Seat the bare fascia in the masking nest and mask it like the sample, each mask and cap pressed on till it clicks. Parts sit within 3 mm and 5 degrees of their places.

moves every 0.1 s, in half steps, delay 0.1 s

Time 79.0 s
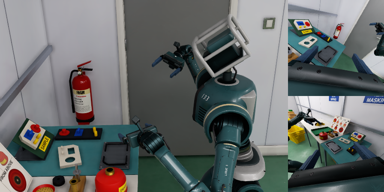C525 R518663680436526428423469556110e586715714 L484682563463527589590486542110e557705474

hold
R500494500 L500494500
R500482500e500482500 L500482500e500482500
R500466500e500466500 L500466500e500464500
R500454500e499454503 L500452500e497456499
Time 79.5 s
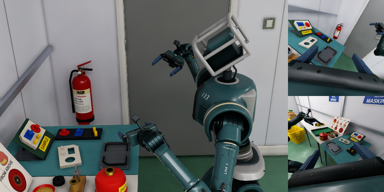C525 R518658681436526428423469556110e586711715 L484678563463527589590486542110e556701474

R500450500e497452507 L500450500e494456499
R500458500e498458501 L500460500e500460500
R500460500e500460500 L500462500e500460500
R500464500e501464497 L500462500e503462501
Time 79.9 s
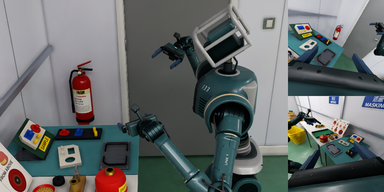C525 R518647681436526428423469556110e585701716 L484667563463527589590486542110e556691474

R500476500e504472491 L500474500e507468503
hold
hold
hold
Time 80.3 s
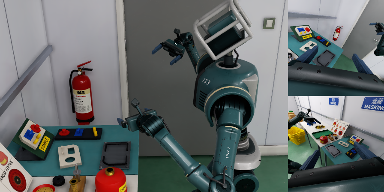C525 R518645680436526428423469556110e586698714 L484665563463527589590486542110e557687475

hold
hold
B500499499
B501496496
B503492491
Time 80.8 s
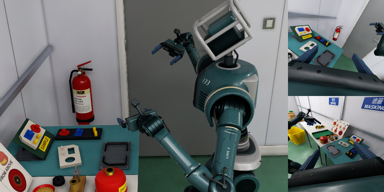C525 R518645681436526428423469556110e586698715 L484665563463527589590486542110e556687475

B506487486
B508482481
B509477477
B509473473
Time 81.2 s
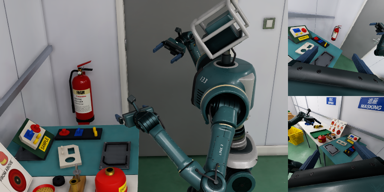C525 R520645693432526432427469561110e590698723 L480665578468527591592486537110e547687485

B510470469
B512468466
B513466464
B513464463
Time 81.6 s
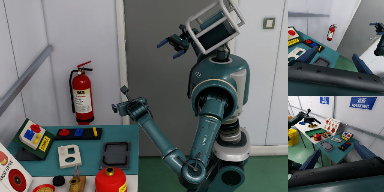C525 R526645711426526438432469567110e599698737 L475665600476527593595486528110e531687505

B513463462
B513463462
B513464463
B513466464
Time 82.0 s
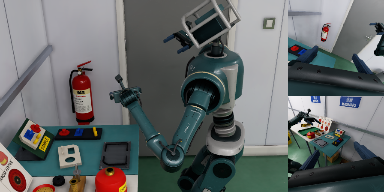C525 R536645738419526448442469575110e611698752 L472665634489527596598486516110e517687529

B512468466
B511470469
B510473472
B509477475
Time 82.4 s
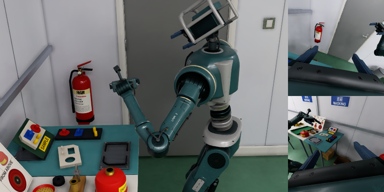C525 R545645755415526455449469580110e622698763 L472665657497527596599486507110e506687551

B507481480
B506485485
B504490490
B502495495
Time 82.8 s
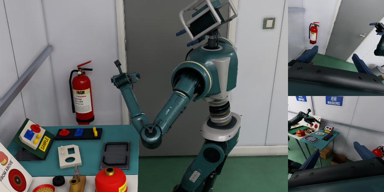C525 R552645765412526460453469583110e628698768 L473665672502527596599486501110e502687562

hold
hold
hold
hold
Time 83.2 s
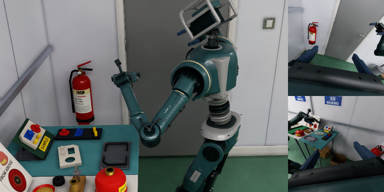C525 R552645766412526461454469583110e629698768 L473665673503527596599486501110e502687562

hold
L498502501
L493506500
L482512502497500499500
L472522504495500496500e489494505
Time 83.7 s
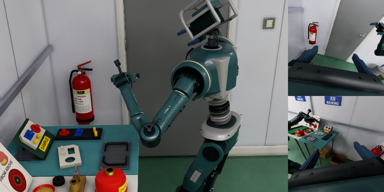C525 R552645766412526461454469583110e629698768 L471666673503528596599486501110e501688563

L459532506492500495500e484490505
L449544506491500496500e482490509
L441554504490500495500e481490512
L434566501487498494500e480488513
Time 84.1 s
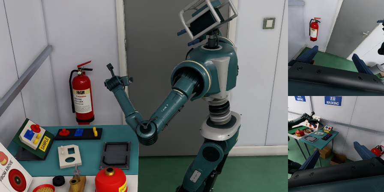C525 R552645766412526461454469583110e629698768 L459677674505535594598482502110e497686565

L430576497485498495500e478486514
L426584487482498497500e475482513
L422592480479498497500e473478514
L422596469477496498500e473476514
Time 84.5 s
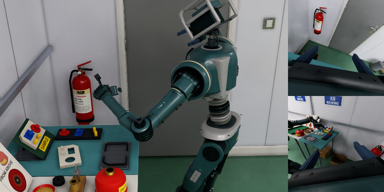C525 R552645766412526461454469583110e629698768 L442697671505548588598479506110e492682569

L420598455476494499500e475474513
L421598441475494501500e477472512
L422592428473494502500e478472514
L424582415472494504500e480472513
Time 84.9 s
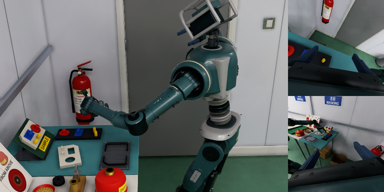C525 R552645766412526461454469583110e629698768 L427715659502562579597481512110e487676572

L427572404473492505500e480470510
L431560397474492507500e484470508
L438546393474492507500e485472507
L446534394475492506500e485472507
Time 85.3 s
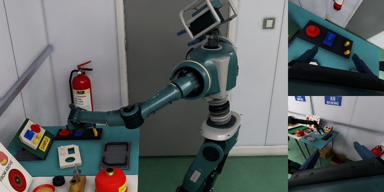C525 R552645766412526461454469583110e629698768 L412729637495576565597489521110e483670574

L454522399478492506500e490476504
L459512408481492507500e492478503
L468506421484494508500e496484500
L475500438487496506500e498488501
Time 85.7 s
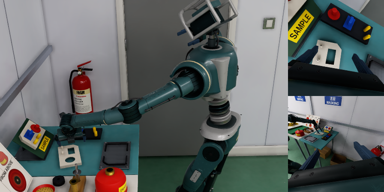C525 R552645766412526461454469583110e629698768 L403732616488584553596497527110e481665575

L483500454490496504500e498490501
L490500473e498494501
hold
hold
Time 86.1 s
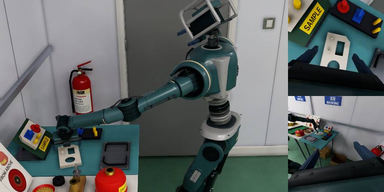C525 R552645766412526461454469583110e629698768 L401732609485586549596500528110e481664575

hold
L500500500
L500502500
L506520499
L512540500497500499500
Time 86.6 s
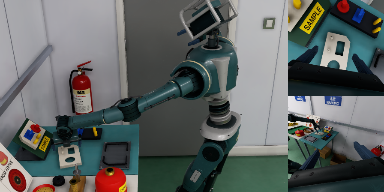C525 R552645766412526461454469583110e629698768 L402735609486586549596500528110e481665575

L509548499
L503542501
L500528500
L500516500
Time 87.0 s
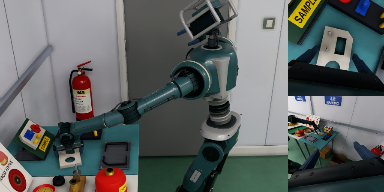C525 R552645766412526461454469583110e629698768 L402742609486586548596500528110e481669577

hold
hold
L499500498500500500483
hold
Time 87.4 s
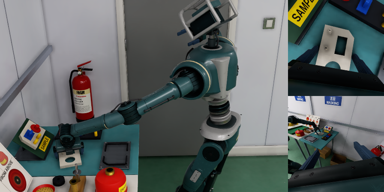C525 R552645766412526461454469583110e629698768 L402743609486586548596500528100e480669578

hold
hold
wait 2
L500484500500494500490
L500466500500488500500
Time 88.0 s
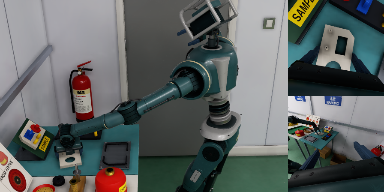C525 R552645766412526461454469583110e629698768 L402741609484586548595500531100e481668576

L500462500500480500500
L502468499502470499500
L504474500503464501500
L509478499500462500500
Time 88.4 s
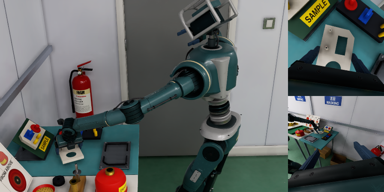C525 R552645766412526461454469583110e629698768 L403735609475586544587500549099e485663568

L512484500500462500500
L514488500502462499500
L517494501502462499500
L516496499500462500500
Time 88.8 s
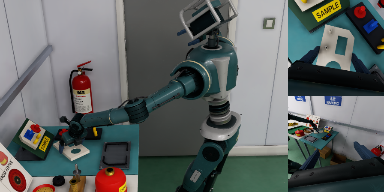C525 R552645766412526461454469583110e629698768 L406732609463586535569500572099e490658561

L516498499500462500500
L516500499502462499500
L518502498502460499500
L517500497500460500500
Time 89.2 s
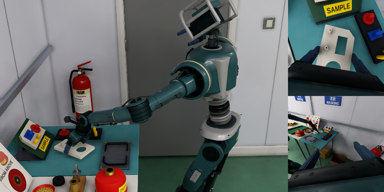C525 R552645766412526461454469583110e629698768 L410732609454586521542500591099e492656558

L515500498500462500500
L515502498500462500500
L517502497500462500500
L518502498502462499500
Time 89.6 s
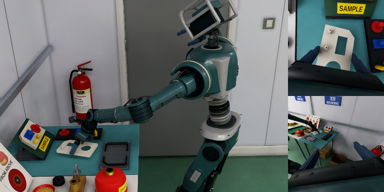C525 R552645766412526461454469583110e629698768 L413732608450586509518500598099e493657558

L518502498502460499500e493498507
L518500498500460500500e489500512
L516500499500462500500e489502512
L518502498500462500500
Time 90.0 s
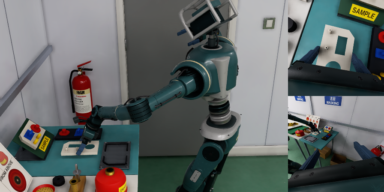C525 R552645766412526461454469583110e629698768 L417733608450586492485500599099e491657559

L518500498500462500500
L520502497500462500500
L520502497500462500500
L520502497502462499500
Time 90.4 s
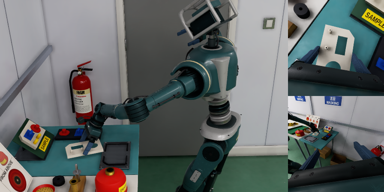C525 R552645766412526461454469583110e629698768 L421733607453586480460500592099e489658562

L521502499502462499500
L520502497500462500500
L521500499499462498500
L522500498499462498500
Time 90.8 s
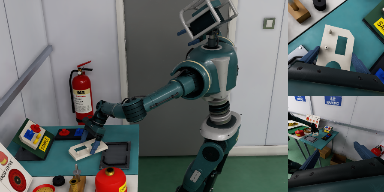C525 R552645766412526461454469583110e629698768 L426733607463586466433500574099e486660566

L523502500500464500500
L523502500500464500500
L523502500500462500500e485498521
L523502500500462500500e487500520
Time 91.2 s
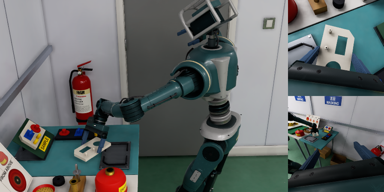C525 R552645766412526461454469583110e629698768 L431734607472586457416500555099e483661570

L524500501500462500500
L526502500500462500500
L527502502500462500500
L528502504500462500500
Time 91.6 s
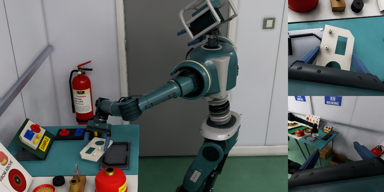C525 R552645766412526461454469583110e629698768 L437734607487586451403500524099e481662573

L528502504500464500500
L530502503502466499500
L525500503502474499500
L518500503499482498500
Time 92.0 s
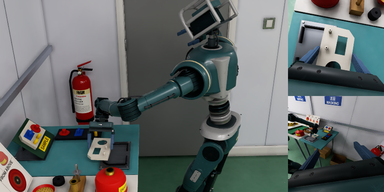C525 R552645766412526461454469583110e629698768 L443734608499586449400500502099e481664575

L513502502499490498500
L507500500
L504500500
L503500501
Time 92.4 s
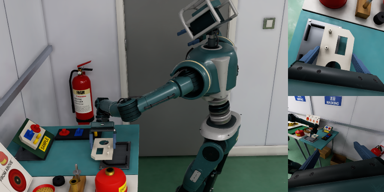C525 R552645766412526461454469583110e629698768 L445734608501586449400501499099e481664575

hold
hold
L519498500
L539498499
L556500498
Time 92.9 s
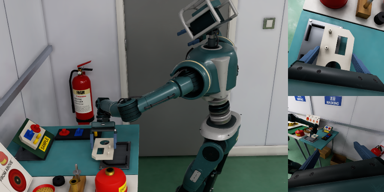C525 R552645766412526461454469583110e629698768 L449734608501586449400500499099e482664573

L560502498502500499500
L546508498
L528516499
L514522500
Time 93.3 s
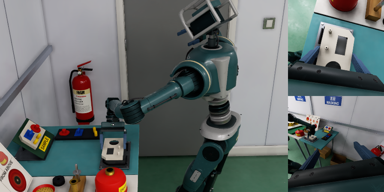C525 R552645766412526461454469583110e629698768 L459736608501586449400501499099e484665569

L504522502
L500520500
L500518500
L500512500
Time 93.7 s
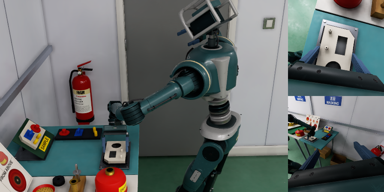C525 R552645766412526461454469583110e629698768 L460741608501586449400501499099e484666570

hold
hold
L500502500501500502511
hold
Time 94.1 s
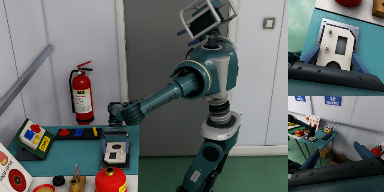C525 R552645766412526461454469583110e629698768 L460741608501586449400501499100e484666571

hold
hold
L500486500
L500462500
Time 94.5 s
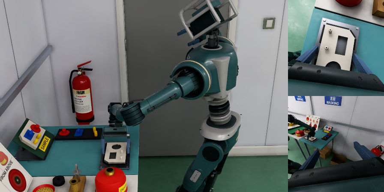C525 R552645766412526461454469583110e629698768 L460740608501586449400500499110e484666570

L493440504500506500500e499472491
L484424508500518500500
L468432517499528498460
L450458529497534499460
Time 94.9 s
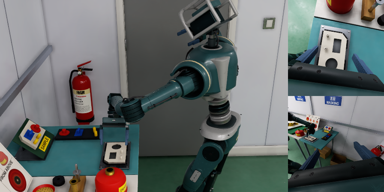C525 R552645766412526461454469583110e629698768 L456726610495586450401501511104e484661569

L439482538498538501460
L439496538498538501460
L442500539498538501460
L445502536498538501461
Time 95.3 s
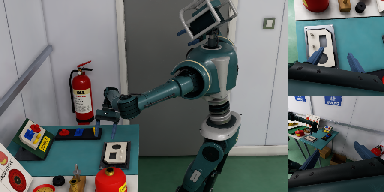C525 R552645766412526461454469583110e629698768 L443723618481586452408501539068e480661576

L447502535501538502500
L447502533501538502500
L450500533499538503500
L450500533498536501500e490492518
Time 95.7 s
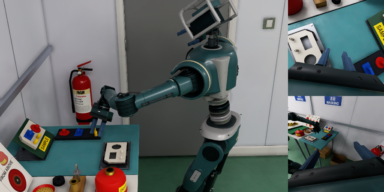C525 R552645766412526461454469583110e629698768 L430724627466585461425501567038e477661580

L451502535500538500500
L452502532501538502500
L453500531499538503500
L453500534499538503500
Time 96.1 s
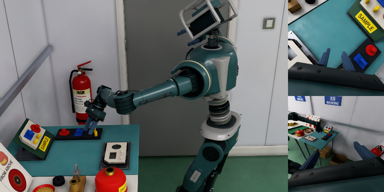C525 R552645766412526461454469583110e629698768 L419724634455585472448500585038e476660583

L454502536500538500500
L453502534500536500500
L451500535501536502500
L452500537499538503500
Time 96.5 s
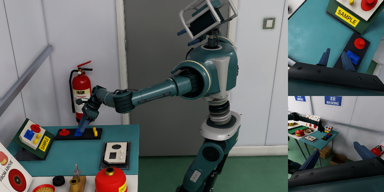C525 R552645766412526461454469583110e629698768 L409725641450585484470500595038e474660587

L450500538499538503500
L450500538501538502500
L449502539501538502500
L445502541501538502500e491498534
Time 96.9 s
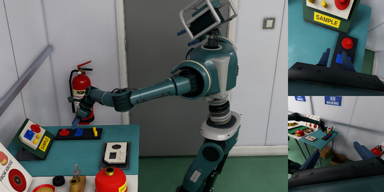C525 R552645766412526461454469583110e629698768 L397725650446584501502500600038e473661592

L442504543501538502500
L440510544501536502500
L452522537498530501500
L471528525498520501500
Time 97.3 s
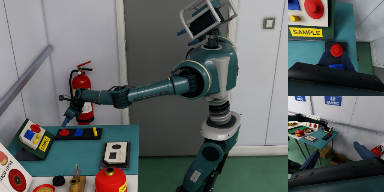C525 R552645766412526461454469583110e629698768 L385728659448584514527500596038e471663604

L487528510500512500500
L497518502
L500510500
hold
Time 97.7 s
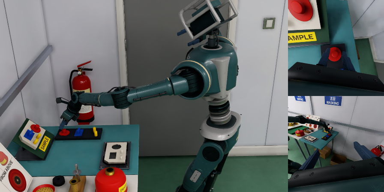C525 R552645766412526461454469583110e629698768 L384732660448584516530500595038e471666607

hold
hold
L499518498
L499534498
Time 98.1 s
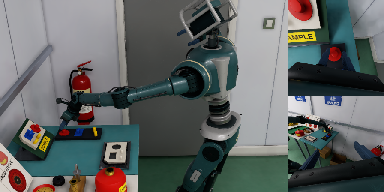C525 R552645766412526461454469583110e629698768 L384734659448584516530500595038e471666608

L501534502
L501526502
L500518500
L500510500
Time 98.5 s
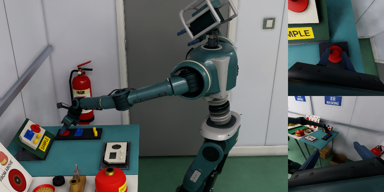C525 R552645766412526461454469583110e629698768 L384739660448584516530500595038e472670610

hold
L500504500
L500504500500500500475
hold
hold
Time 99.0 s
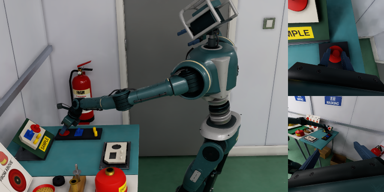C525 R553645766412526461454469583110e629698768 L384739660448584516530500595022e472670610

hold
hold
hold
hold
L500504500500500500490
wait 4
L500484500
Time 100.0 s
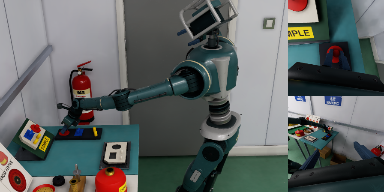C525 R553645766412526461454469583110e629698768 L384739660448584516530500595020e472670610

L502462499
L512436493
L530426484
L558450469
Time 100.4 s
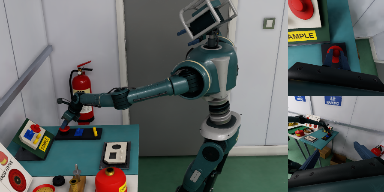C525 R552645766412526461454469583110e629698768 L387727658447584516530500595020e471663601

L583482456
L593498449
L596502450
L594504451e536484421
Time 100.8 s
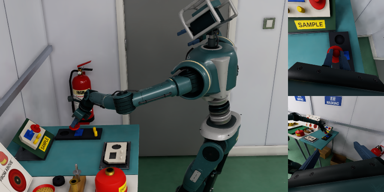C525 R552645766412526461454469583110e628698768 L409725646447583516530500595020e477660579

L594502451
L594502451
L595504448
L593504449499500498500
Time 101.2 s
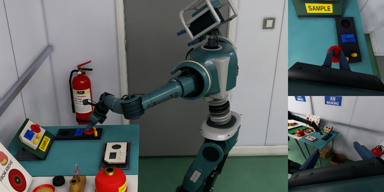C525 R552645766412526461454469583110e629698768 L430725636447583516530500595020e488657563

L594504451
L594502451
L594504451
L585514454
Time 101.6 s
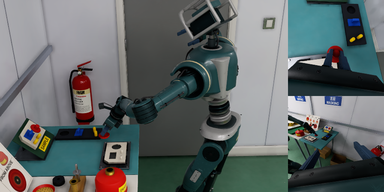C525 R552645766412526461454469583110e629698768 L450726625448584516530500596020e501654551

L571522463
L543526478
L516526492499500498500
L502520499
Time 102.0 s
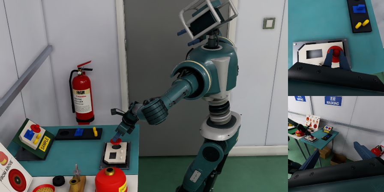C525 R552645766412526461454469583110e629698768 L458730621448584516530500596020e506653547

hold
L500504500
hold
hold
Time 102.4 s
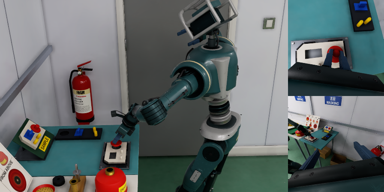C525 R552645766412526461454469583110e629698768 L458732621448584516530501595020e506653547

hold
L500506500
L502514499
L502518499
L500518500
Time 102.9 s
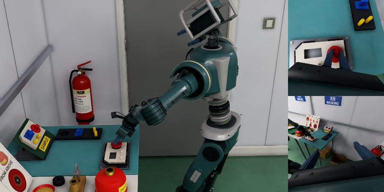C525 R552645766412526461454469583110e629698768 L458735621448584515530501596020e505654548

L498518501
L498520501
L498526501
L502536499
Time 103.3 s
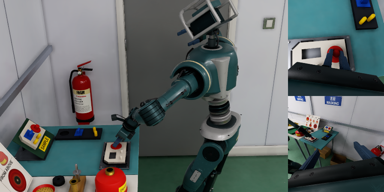C525 R553645766412526461454468583110e628698768 L458737621447583516530501595020e504655549

L500540500
L500538500
L502524499
L502508499
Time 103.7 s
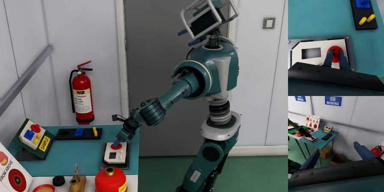C525 R553645766412526461454469583110e629698768 L458737621446583516529501596020e504655549

L503500501
L503496501
L503494501
hold
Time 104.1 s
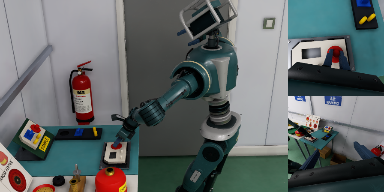C525 R552645766412526461454469583110e629698768 L458736621448584515529501596020e504655549

hold
hold
L502504499
L502510499502500499513
hold
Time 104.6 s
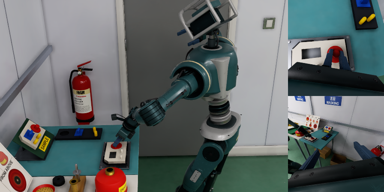C525 R552645766412526461454469583110e629698768 L458737621448584516529500596020e504655549

hold
hold
L499500498
L499480498
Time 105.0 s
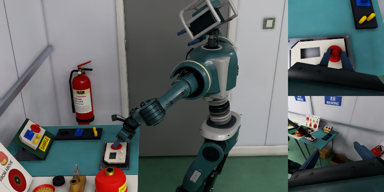C525 R552645766412526461454469583110e629698768 L459737621448584516530500595033e504655549

L494454501
L476438515500496500500
L455436530500492500515
L433462548499488498500e439510542
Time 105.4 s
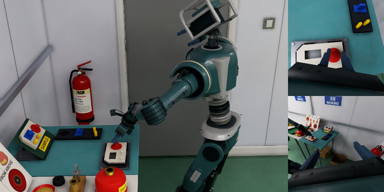C525 R553645766412526461454469583110e629698768 L455727623448584515527500596033e503653549

L418490558499486498500
L413500561500486500500
L416504562500486500500
L416502562500486500500
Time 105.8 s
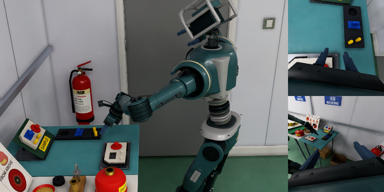C525 R552645766412526461454469583110e629698768 L437724636448585509518500598048e487657564

L415504560500484500500
L413504561500486500500e449508588
L416504562500486500500
L418508558500488500500
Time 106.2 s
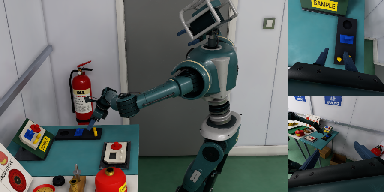C525 R552645766412526461454469583110e629698768 L418725649448585503507500600048e476660584

L427516553500490500500
L449526536500494500500
L476532518501496502500
L490526504
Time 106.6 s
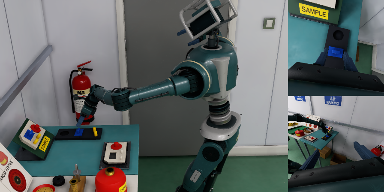C525 R552645766412526461454469583110e629698768 L405729659448586500500500600048e472664598

L497514499
L499506498
L500504500
hold
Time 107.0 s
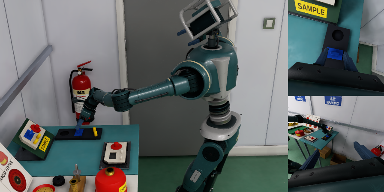C525 R552645766412526461454469583110e629698768 L404731659448585500499500600048e472665598

hold
hold
L500516500
L499532498
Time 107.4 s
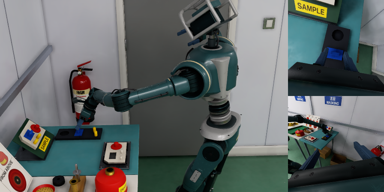C525 R552645766412526461454469583110e629698768 L404733659447585500499500600048e472665599

L499534498
L499526498
L500516500
L500508500
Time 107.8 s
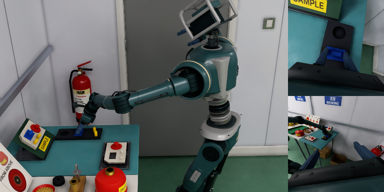C525 R552645766412526461454469583110e629698768 L404739659447585500499500600048e472668600

L500504500
hold
hold
L500500500500500500475
hold
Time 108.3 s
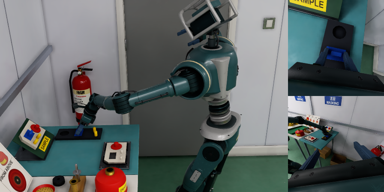C525 R552645766412526461454469583110e629698768 L404739659447585500499500600046e472668600

hold
hold
hold
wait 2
L500500500499500498490
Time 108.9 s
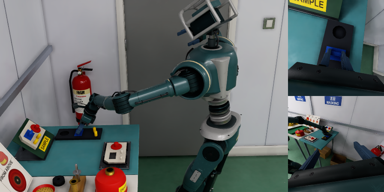C525 R552645766412526461454469583110e629698768 L404739659447585500499500600031e472668600

hold
L500500500500500500500
hold
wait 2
L500482500
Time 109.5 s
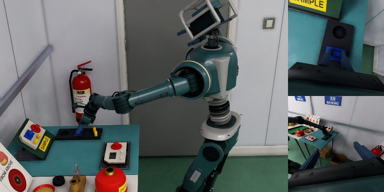C525 R552645766412526461454469583110e629698768 L404739659448585500499500600031e472668600

L503462498
L510440489
L520430476
L540452454e513468433
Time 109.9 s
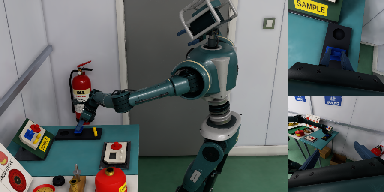C525 R552645766412526461454469583110e629698768 L406727657448585500499500600031e473663594

L559482435
L567496426
L567502423
L566504424
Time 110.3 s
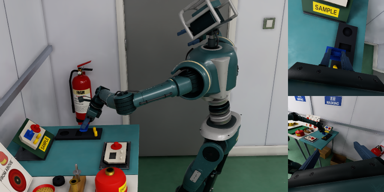C525 R552645766412526461454469583110e628698768 L420725641447585500499500600031e480660575

L566504424
L569502425
L569502425
L569502425
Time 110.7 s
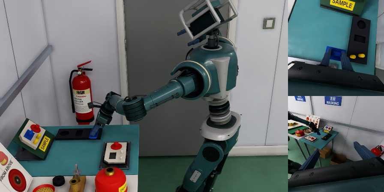C525 R552645766412526461454469583110e628698768 L435725625448585500499500600031e492657559

L566502424
L566502424499498498500
L565504427
L555518440
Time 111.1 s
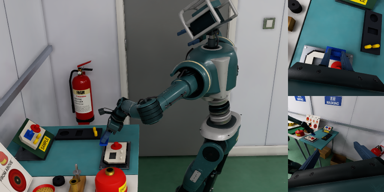C525 R552645766412526461454469583110e629698768 L448725610448585499499500600031e509651546

L541534456
L522534475
L506524491
L500516500
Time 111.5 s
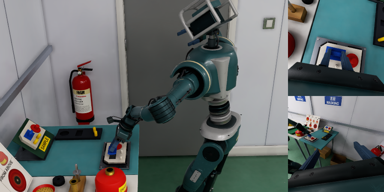C525 R552645766412526461454469583110e629698768 L456731602448585499498500600031e513649543

L498508501
hold
hold
hold
L499502498
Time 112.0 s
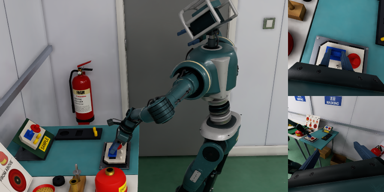C525 R552645766412526461454469583110e629698768 L456733602448586499498500600031e513649543

L498504497501500502500
L499510498
L500516500
L500520500
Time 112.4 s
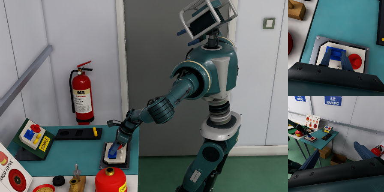C525 R552645766412526461454469583110e629698768 L455736601448585499498500600031e512650544

L500520500
L497524499
L499532498
L499536498
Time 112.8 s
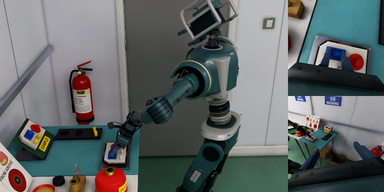C525 R553645766412526461454469583110e628698768 L455737601446584499499500600031e511650544

L499534498
L499520498
L500506500
L500498500
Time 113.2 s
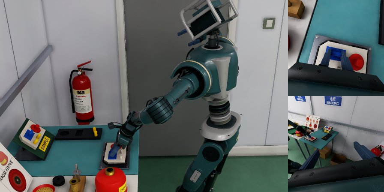C525 R553645766412526461454469583110e629698768 L455737601446584499498500600031e511650544

L500494500
L500492500
hold
hold
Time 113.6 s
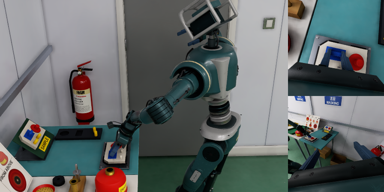C525 R552645766412526461454469583110e629698768 L455736601448585499498500600031e512650544

hold
L500504500
L500510500500500500512
hold
hold
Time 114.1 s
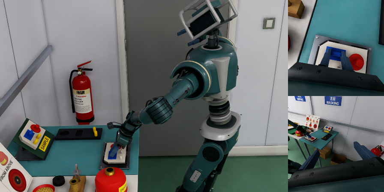C525 R552645766412526461454469583110e629698768 L455737601447585499499500600041e511650544

hold
L502498499
L502478499
L496452505500502500500
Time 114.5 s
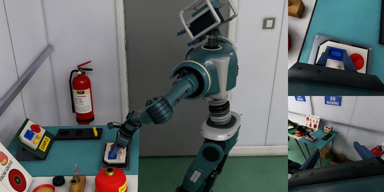C525 R552645766412526461454469583110e629698768 L455735601448585499498500600043e512649544

L485438526499510498500
L473438552499516498487
L460462576499520498500
L451488592501524497500
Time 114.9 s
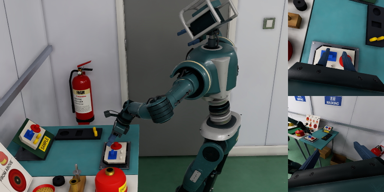C525 R552645766412526461454469583110e629698768 L448723614449586505512500599030e508651546

L448502598501526497500e421526551
L450502597499528498500e425518558
L450500597499528498500e430516565
L451506596501526497500e436518568
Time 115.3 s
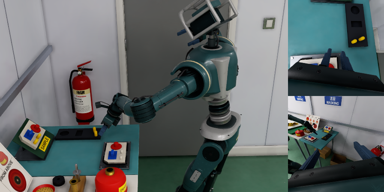C525 R552645766412526461454469583110e628698768 L439724633453587514529501596030e492656559

L452508593501522497500e441518572
L457514586499518498500e449514569
L470524558500514500500
L485530528501508502500
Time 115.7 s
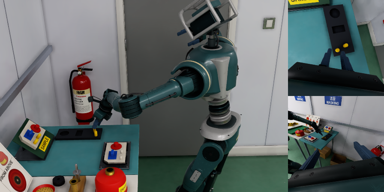C525 R552645766412526461454469583110e629698768 L429728652457588521544500590030e481659573

L495524508
L499514503
L500506500
hold
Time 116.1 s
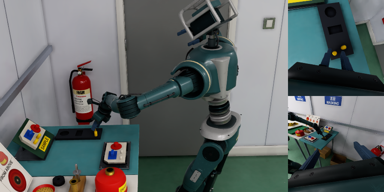C525 R552645766412526461454469583110e629698768 L429731652457588521544500590030e480661575

hold
hold
hold
L499520498
L499538498
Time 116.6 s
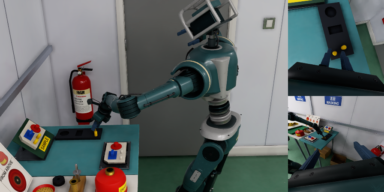C525 R552645766412526461454469583110e628698768 L428732652457588521544500590030e480661575

L499538498
L500530500
L500520500
L500510500
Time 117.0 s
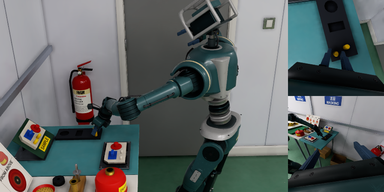C525 R552645766412526461454469583110e629698768 L428739652457588521544500590030e480664576

hold
hold
L500500500500500500479
hold
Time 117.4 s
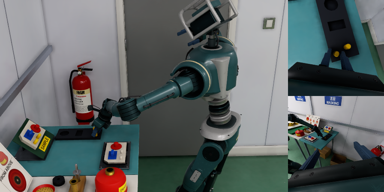C525 R552645766412526461454469583110e629698768 L428740652457588521544500590029e480664576

hold
hold
hold
hold
L500482500
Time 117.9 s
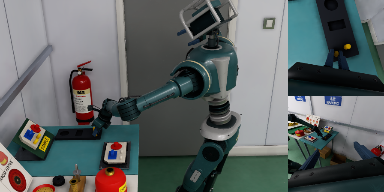C525 R552645766412526461454469583110e629698768 L428740652457588521544500590015e480664576

L502460499500498500500
L509440488499492498500
L517432471499486498500
L532454445500482500500
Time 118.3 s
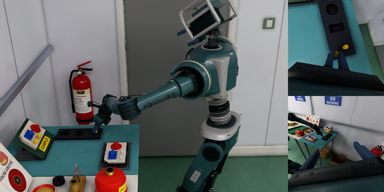C525 R552645766412526461454469583110e628698768 L430728649456588518539500592015e482660572

L547482424500478500500
L555496414500476500500
L557502413500474500500
L555504414500474500500
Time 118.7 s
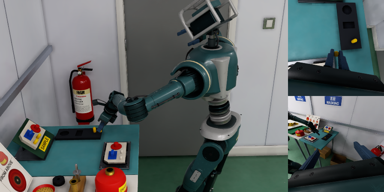C525 R552645766412526461454469583110e628698768 L440725633453588512524500597015e493657558

L554502412499472498500
L554502412499472498500
L555502414500474500500
L557502413500476500500
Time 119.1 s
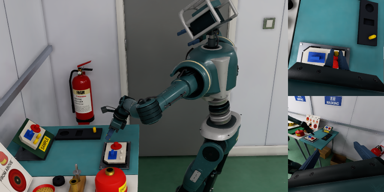C525 R552645766412526461454469583110e628698768 L454726612452588500501500600015e507651546

L556502416499478498500e575472461
L548510426499482498500e570476468
L538516439500488500500
L525520464500494500500
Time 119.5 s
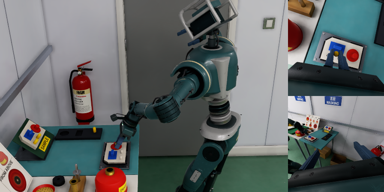C525 R552645766412526461454469583110e628698768 L465727595452588494487500599015e522645540

L512520485
L502516496499498498500
hold
L498502501500500500500
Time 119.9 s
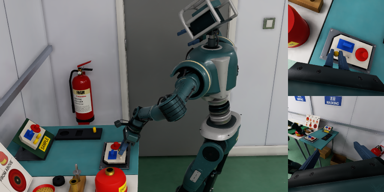C525 R552645766412526461454469583110e629698768 L466731593453588493486501599015e522645540

hold
L500502500
hold
hold
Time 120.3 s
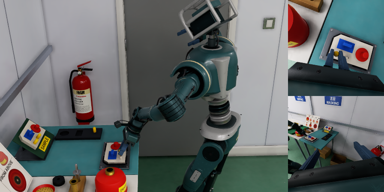C525 R552645766412526461454469583110e629698768 L466731593453588493486500599015e522645540

hold
L500502500
L500506500
L500512500
L500516500
L500518500
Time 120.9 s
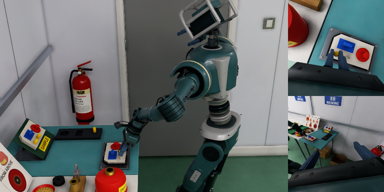C525 R552645766412526461454469583110e629698768 L466733593453588493486500599015e521646540

L500520500
L500522500
L500522500
L500520500
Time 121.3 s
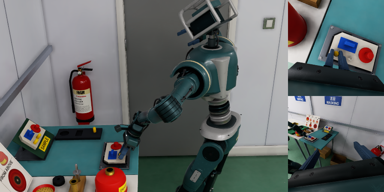C525 R553645766412526461454469583110e628698768 L466737593452587493486500599015e518647541

L502526499
L502528499
hold
L502518499
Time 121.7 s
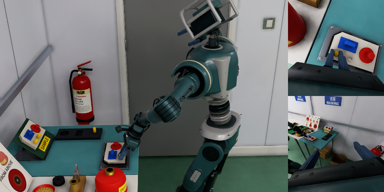C525 R553645766412526461454469583110e628698768 L466737593451587492486501599015e518647541

L502506499
L502500499
L502496499
L500494500
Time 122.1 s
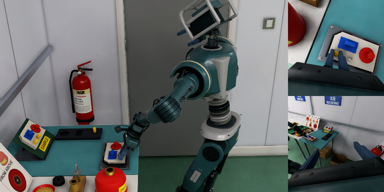C525 R552645766412526461454469583110e629698768 L466737593453588493486500599015e519647541

hold
hold
L500498500
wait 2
L500504500
L500510500500500500512
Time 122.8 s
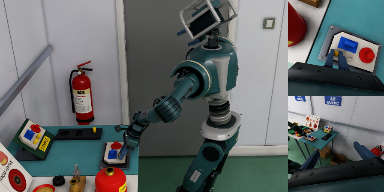C525 R552645766412526461454469583110e628698768 L466736593453588493486501599015e519647541

hold
hold
hold
L500496500
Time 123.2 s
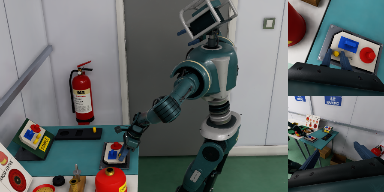C525 R552645766412526461454469583110e628698768 L466738593453588493486501599027e518647541

L500476500
L498454504500502500500
L486438523500508500500
L473436547500514500503
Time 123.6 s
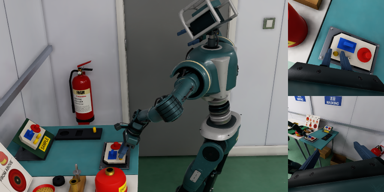C525 R553645766412526461454469583110e628698768 L465729595453588494489501599027e521645540

L457460571500520500500
L448488587500524500500
L442500592501526502500
L443500594501526502500
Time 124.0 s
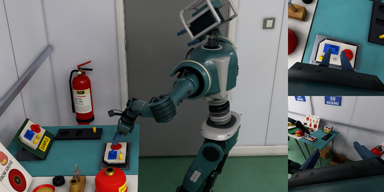C525 R552645766412526461454469583110e629698768 L456724611452588501503500600030e508651546

L445500593501526502500
L446502592501528502500e430520558
L445502593501528502500
L445500593500528500500
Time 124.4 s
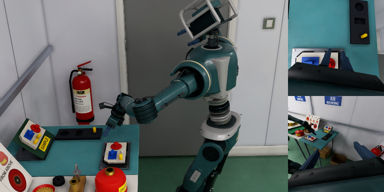C525 R552645766412526461454469583110e629698768 L443724631453588512524500597030e492656559

L446500592500526500500
L446502592501524502500
L449508588501522502500
L454514581501518502500
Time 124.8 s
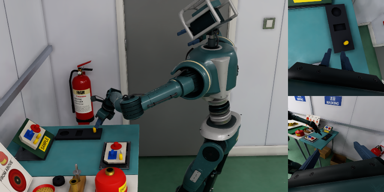C525 R552645766412526461454469583110e629698768 L431725652456587521542500591030e480660574

L469524552501512502500
L486530523500506500500
L496524505
L498512501
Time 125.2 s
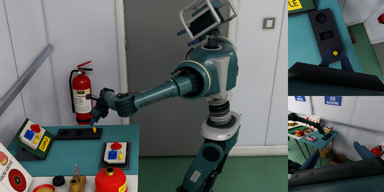C525 R552645766412526461454469583110e629698768 L425730662458587524549500587030e477663582

L500506500
hold
hold
hold
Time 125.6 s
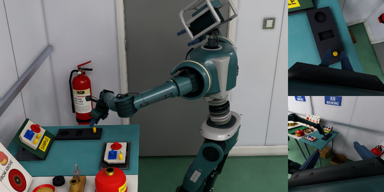C525 R552645766412526461454469583110e629698768 L425731662458587524549500587030e477663582

hold
L501520502
L501536502e498508508
L501538502
L500528500
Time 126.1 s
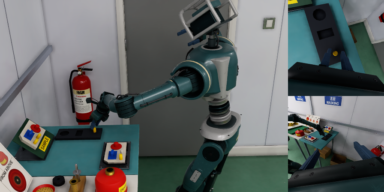C525 R552645766412526461454469583110e628698768 L425737662458587524549500587030e477665583

L500520500
L500510500
hold
hold
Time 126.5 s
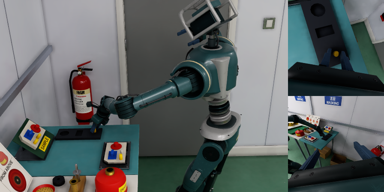C525 R552645766412526461454469583110e629698768 L425740662458587524549500587030e477666584

L500500500500500500479
hold
hold
hold
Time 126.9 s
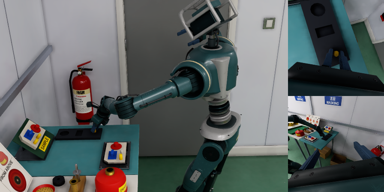C525 R552645766412526461454469583110e628698768 L425740662458587524549500587015e477666584

hold
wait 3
L500482500
L501460497500498500500
L509440488500494500500
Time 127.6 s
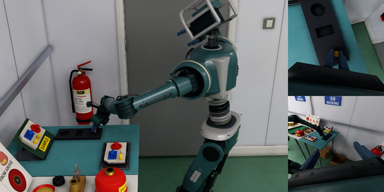C525 R552645766412526461454469583110e628698768 L425735662457587524549500587015e477664583

L518434472500488500500
L537454449500484500500
L552482428500482500500
L557498418500480500500
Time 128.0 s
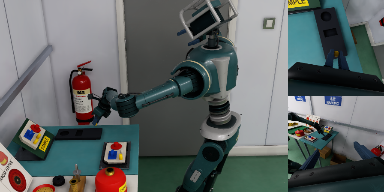C525 R552645766412526461454469583110e628698768 L433725651455587519539500592015e482660572

L559502416499478498500e544482435
L559504416499476498500
L559502416500476500500
L560504415500478500500
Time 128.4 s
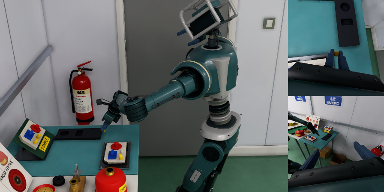C525 R552645766412526461454469583110e628698768 L445726635452587512524500597015e493657558

L560502415499478498500
L559502416499480498500
L558504419499482498500
L553510430500484500500
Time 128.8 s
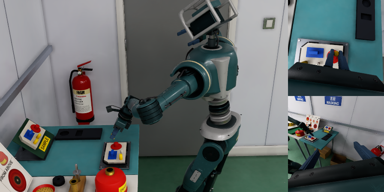C525 R552645766412526461454469583110e628698768 L459726614451587503507500600015e508651546

L542516443500488500500
L526520465
L510520486
L502516496
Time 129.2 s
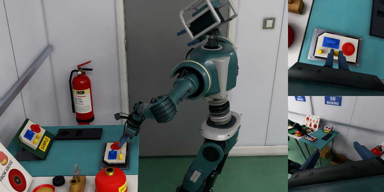C525 R552645766412526461454469583110e629698768 L466730606451587500501500600015e515648542

hold
L498502501
hold
hold
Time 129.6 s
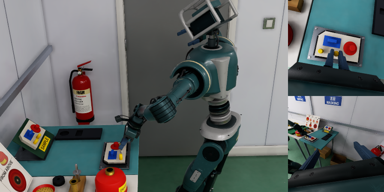C525 R552645766412526461454469583110e629698768 L466731606451587500502500600015e514648543

L500500500
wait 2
L500504500
L500506500
L502510499
L502516499
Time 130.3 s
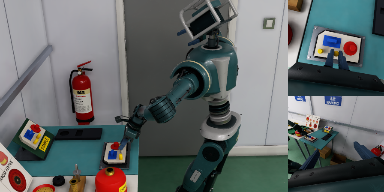C525 R552645766412526461454469583110e629698768 L466733606451587500501500600015e514648543

L500518500
L500520500
L500522500
L500522500
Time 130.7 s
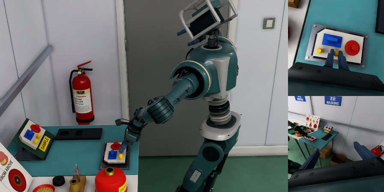C525 R552645766412526461454469583110e629698768 L466737606451587500502500600015e511650544

L500520500
L500526500499500498500
L500528500
hold
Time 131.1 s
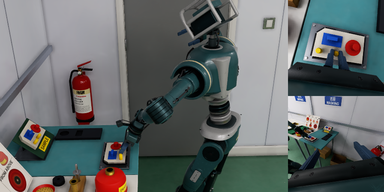C525 R553645766412526461454469583110e628698768 L466737606449586500501501600015e510650545

L499518498
L500506500
L500500500
L500496500
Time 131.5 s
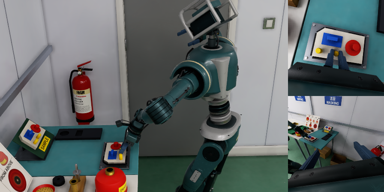C525 R552645766412526461454469583110e629698768 L466737606451587500501501600015e511650544

L500494500
hold
hold
L500498500
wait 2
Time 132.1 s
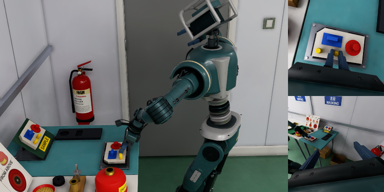C525 R552645766412526461454469583110e628698768 L466736606451587500502501600015e511650544

L500504500
L500508500500500500512
L500508500
hold
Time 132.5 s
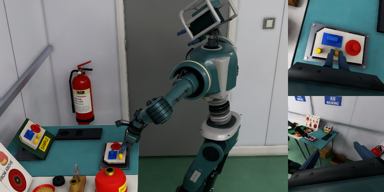C525 R552645766412526461454469583110e628698768 L466738606451587500501501600027e511650544

hold
L500496500
L500478500
L501458497
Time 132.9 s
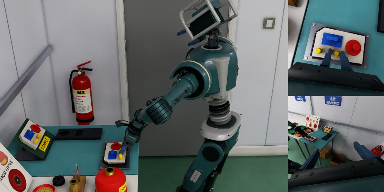C525 R552645766412526461454469583110e629698768 L466736606451587500502501600027e512650544

L502434492
L502418480500500500540e562476475
L504420460500500500540
L507432439500500500540
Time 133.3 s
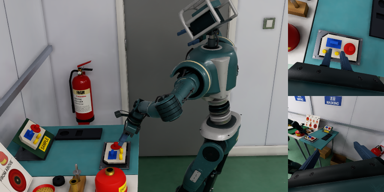C525 R552645766412526461454469583110e628698768 L467718599451587500501501600041e525644539

L507444428498500501540
L506454426498500501540
L504468439500500500540
L504478457500500500540
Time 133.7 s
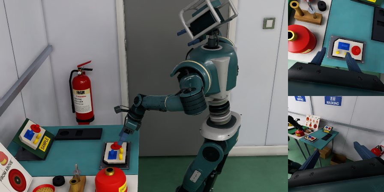C525 R552645766412526461454469583110e628698768 L468709586451587500502501600072e545636537

L501490478500500500538
hold
L500500500
hold
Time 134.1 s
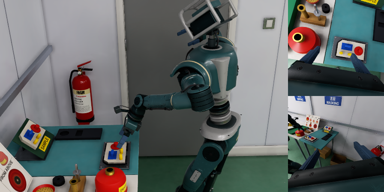C525 R552645766412526461454469583110e628698768 L468708584451587500502501600108e548634537

hold
hold
hold
hold
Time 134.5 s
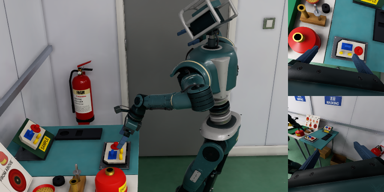C525 R552645766412526461454469583110e629698768 L468708584451587500502501600110e548634537

hold
hold
hold
hold
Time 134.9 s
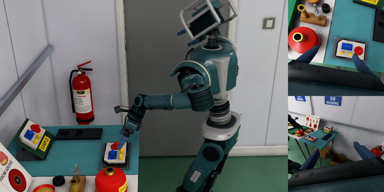C525 R552645766412526461454469583110e629698768 L468708584451587500502501600110e548634537

done
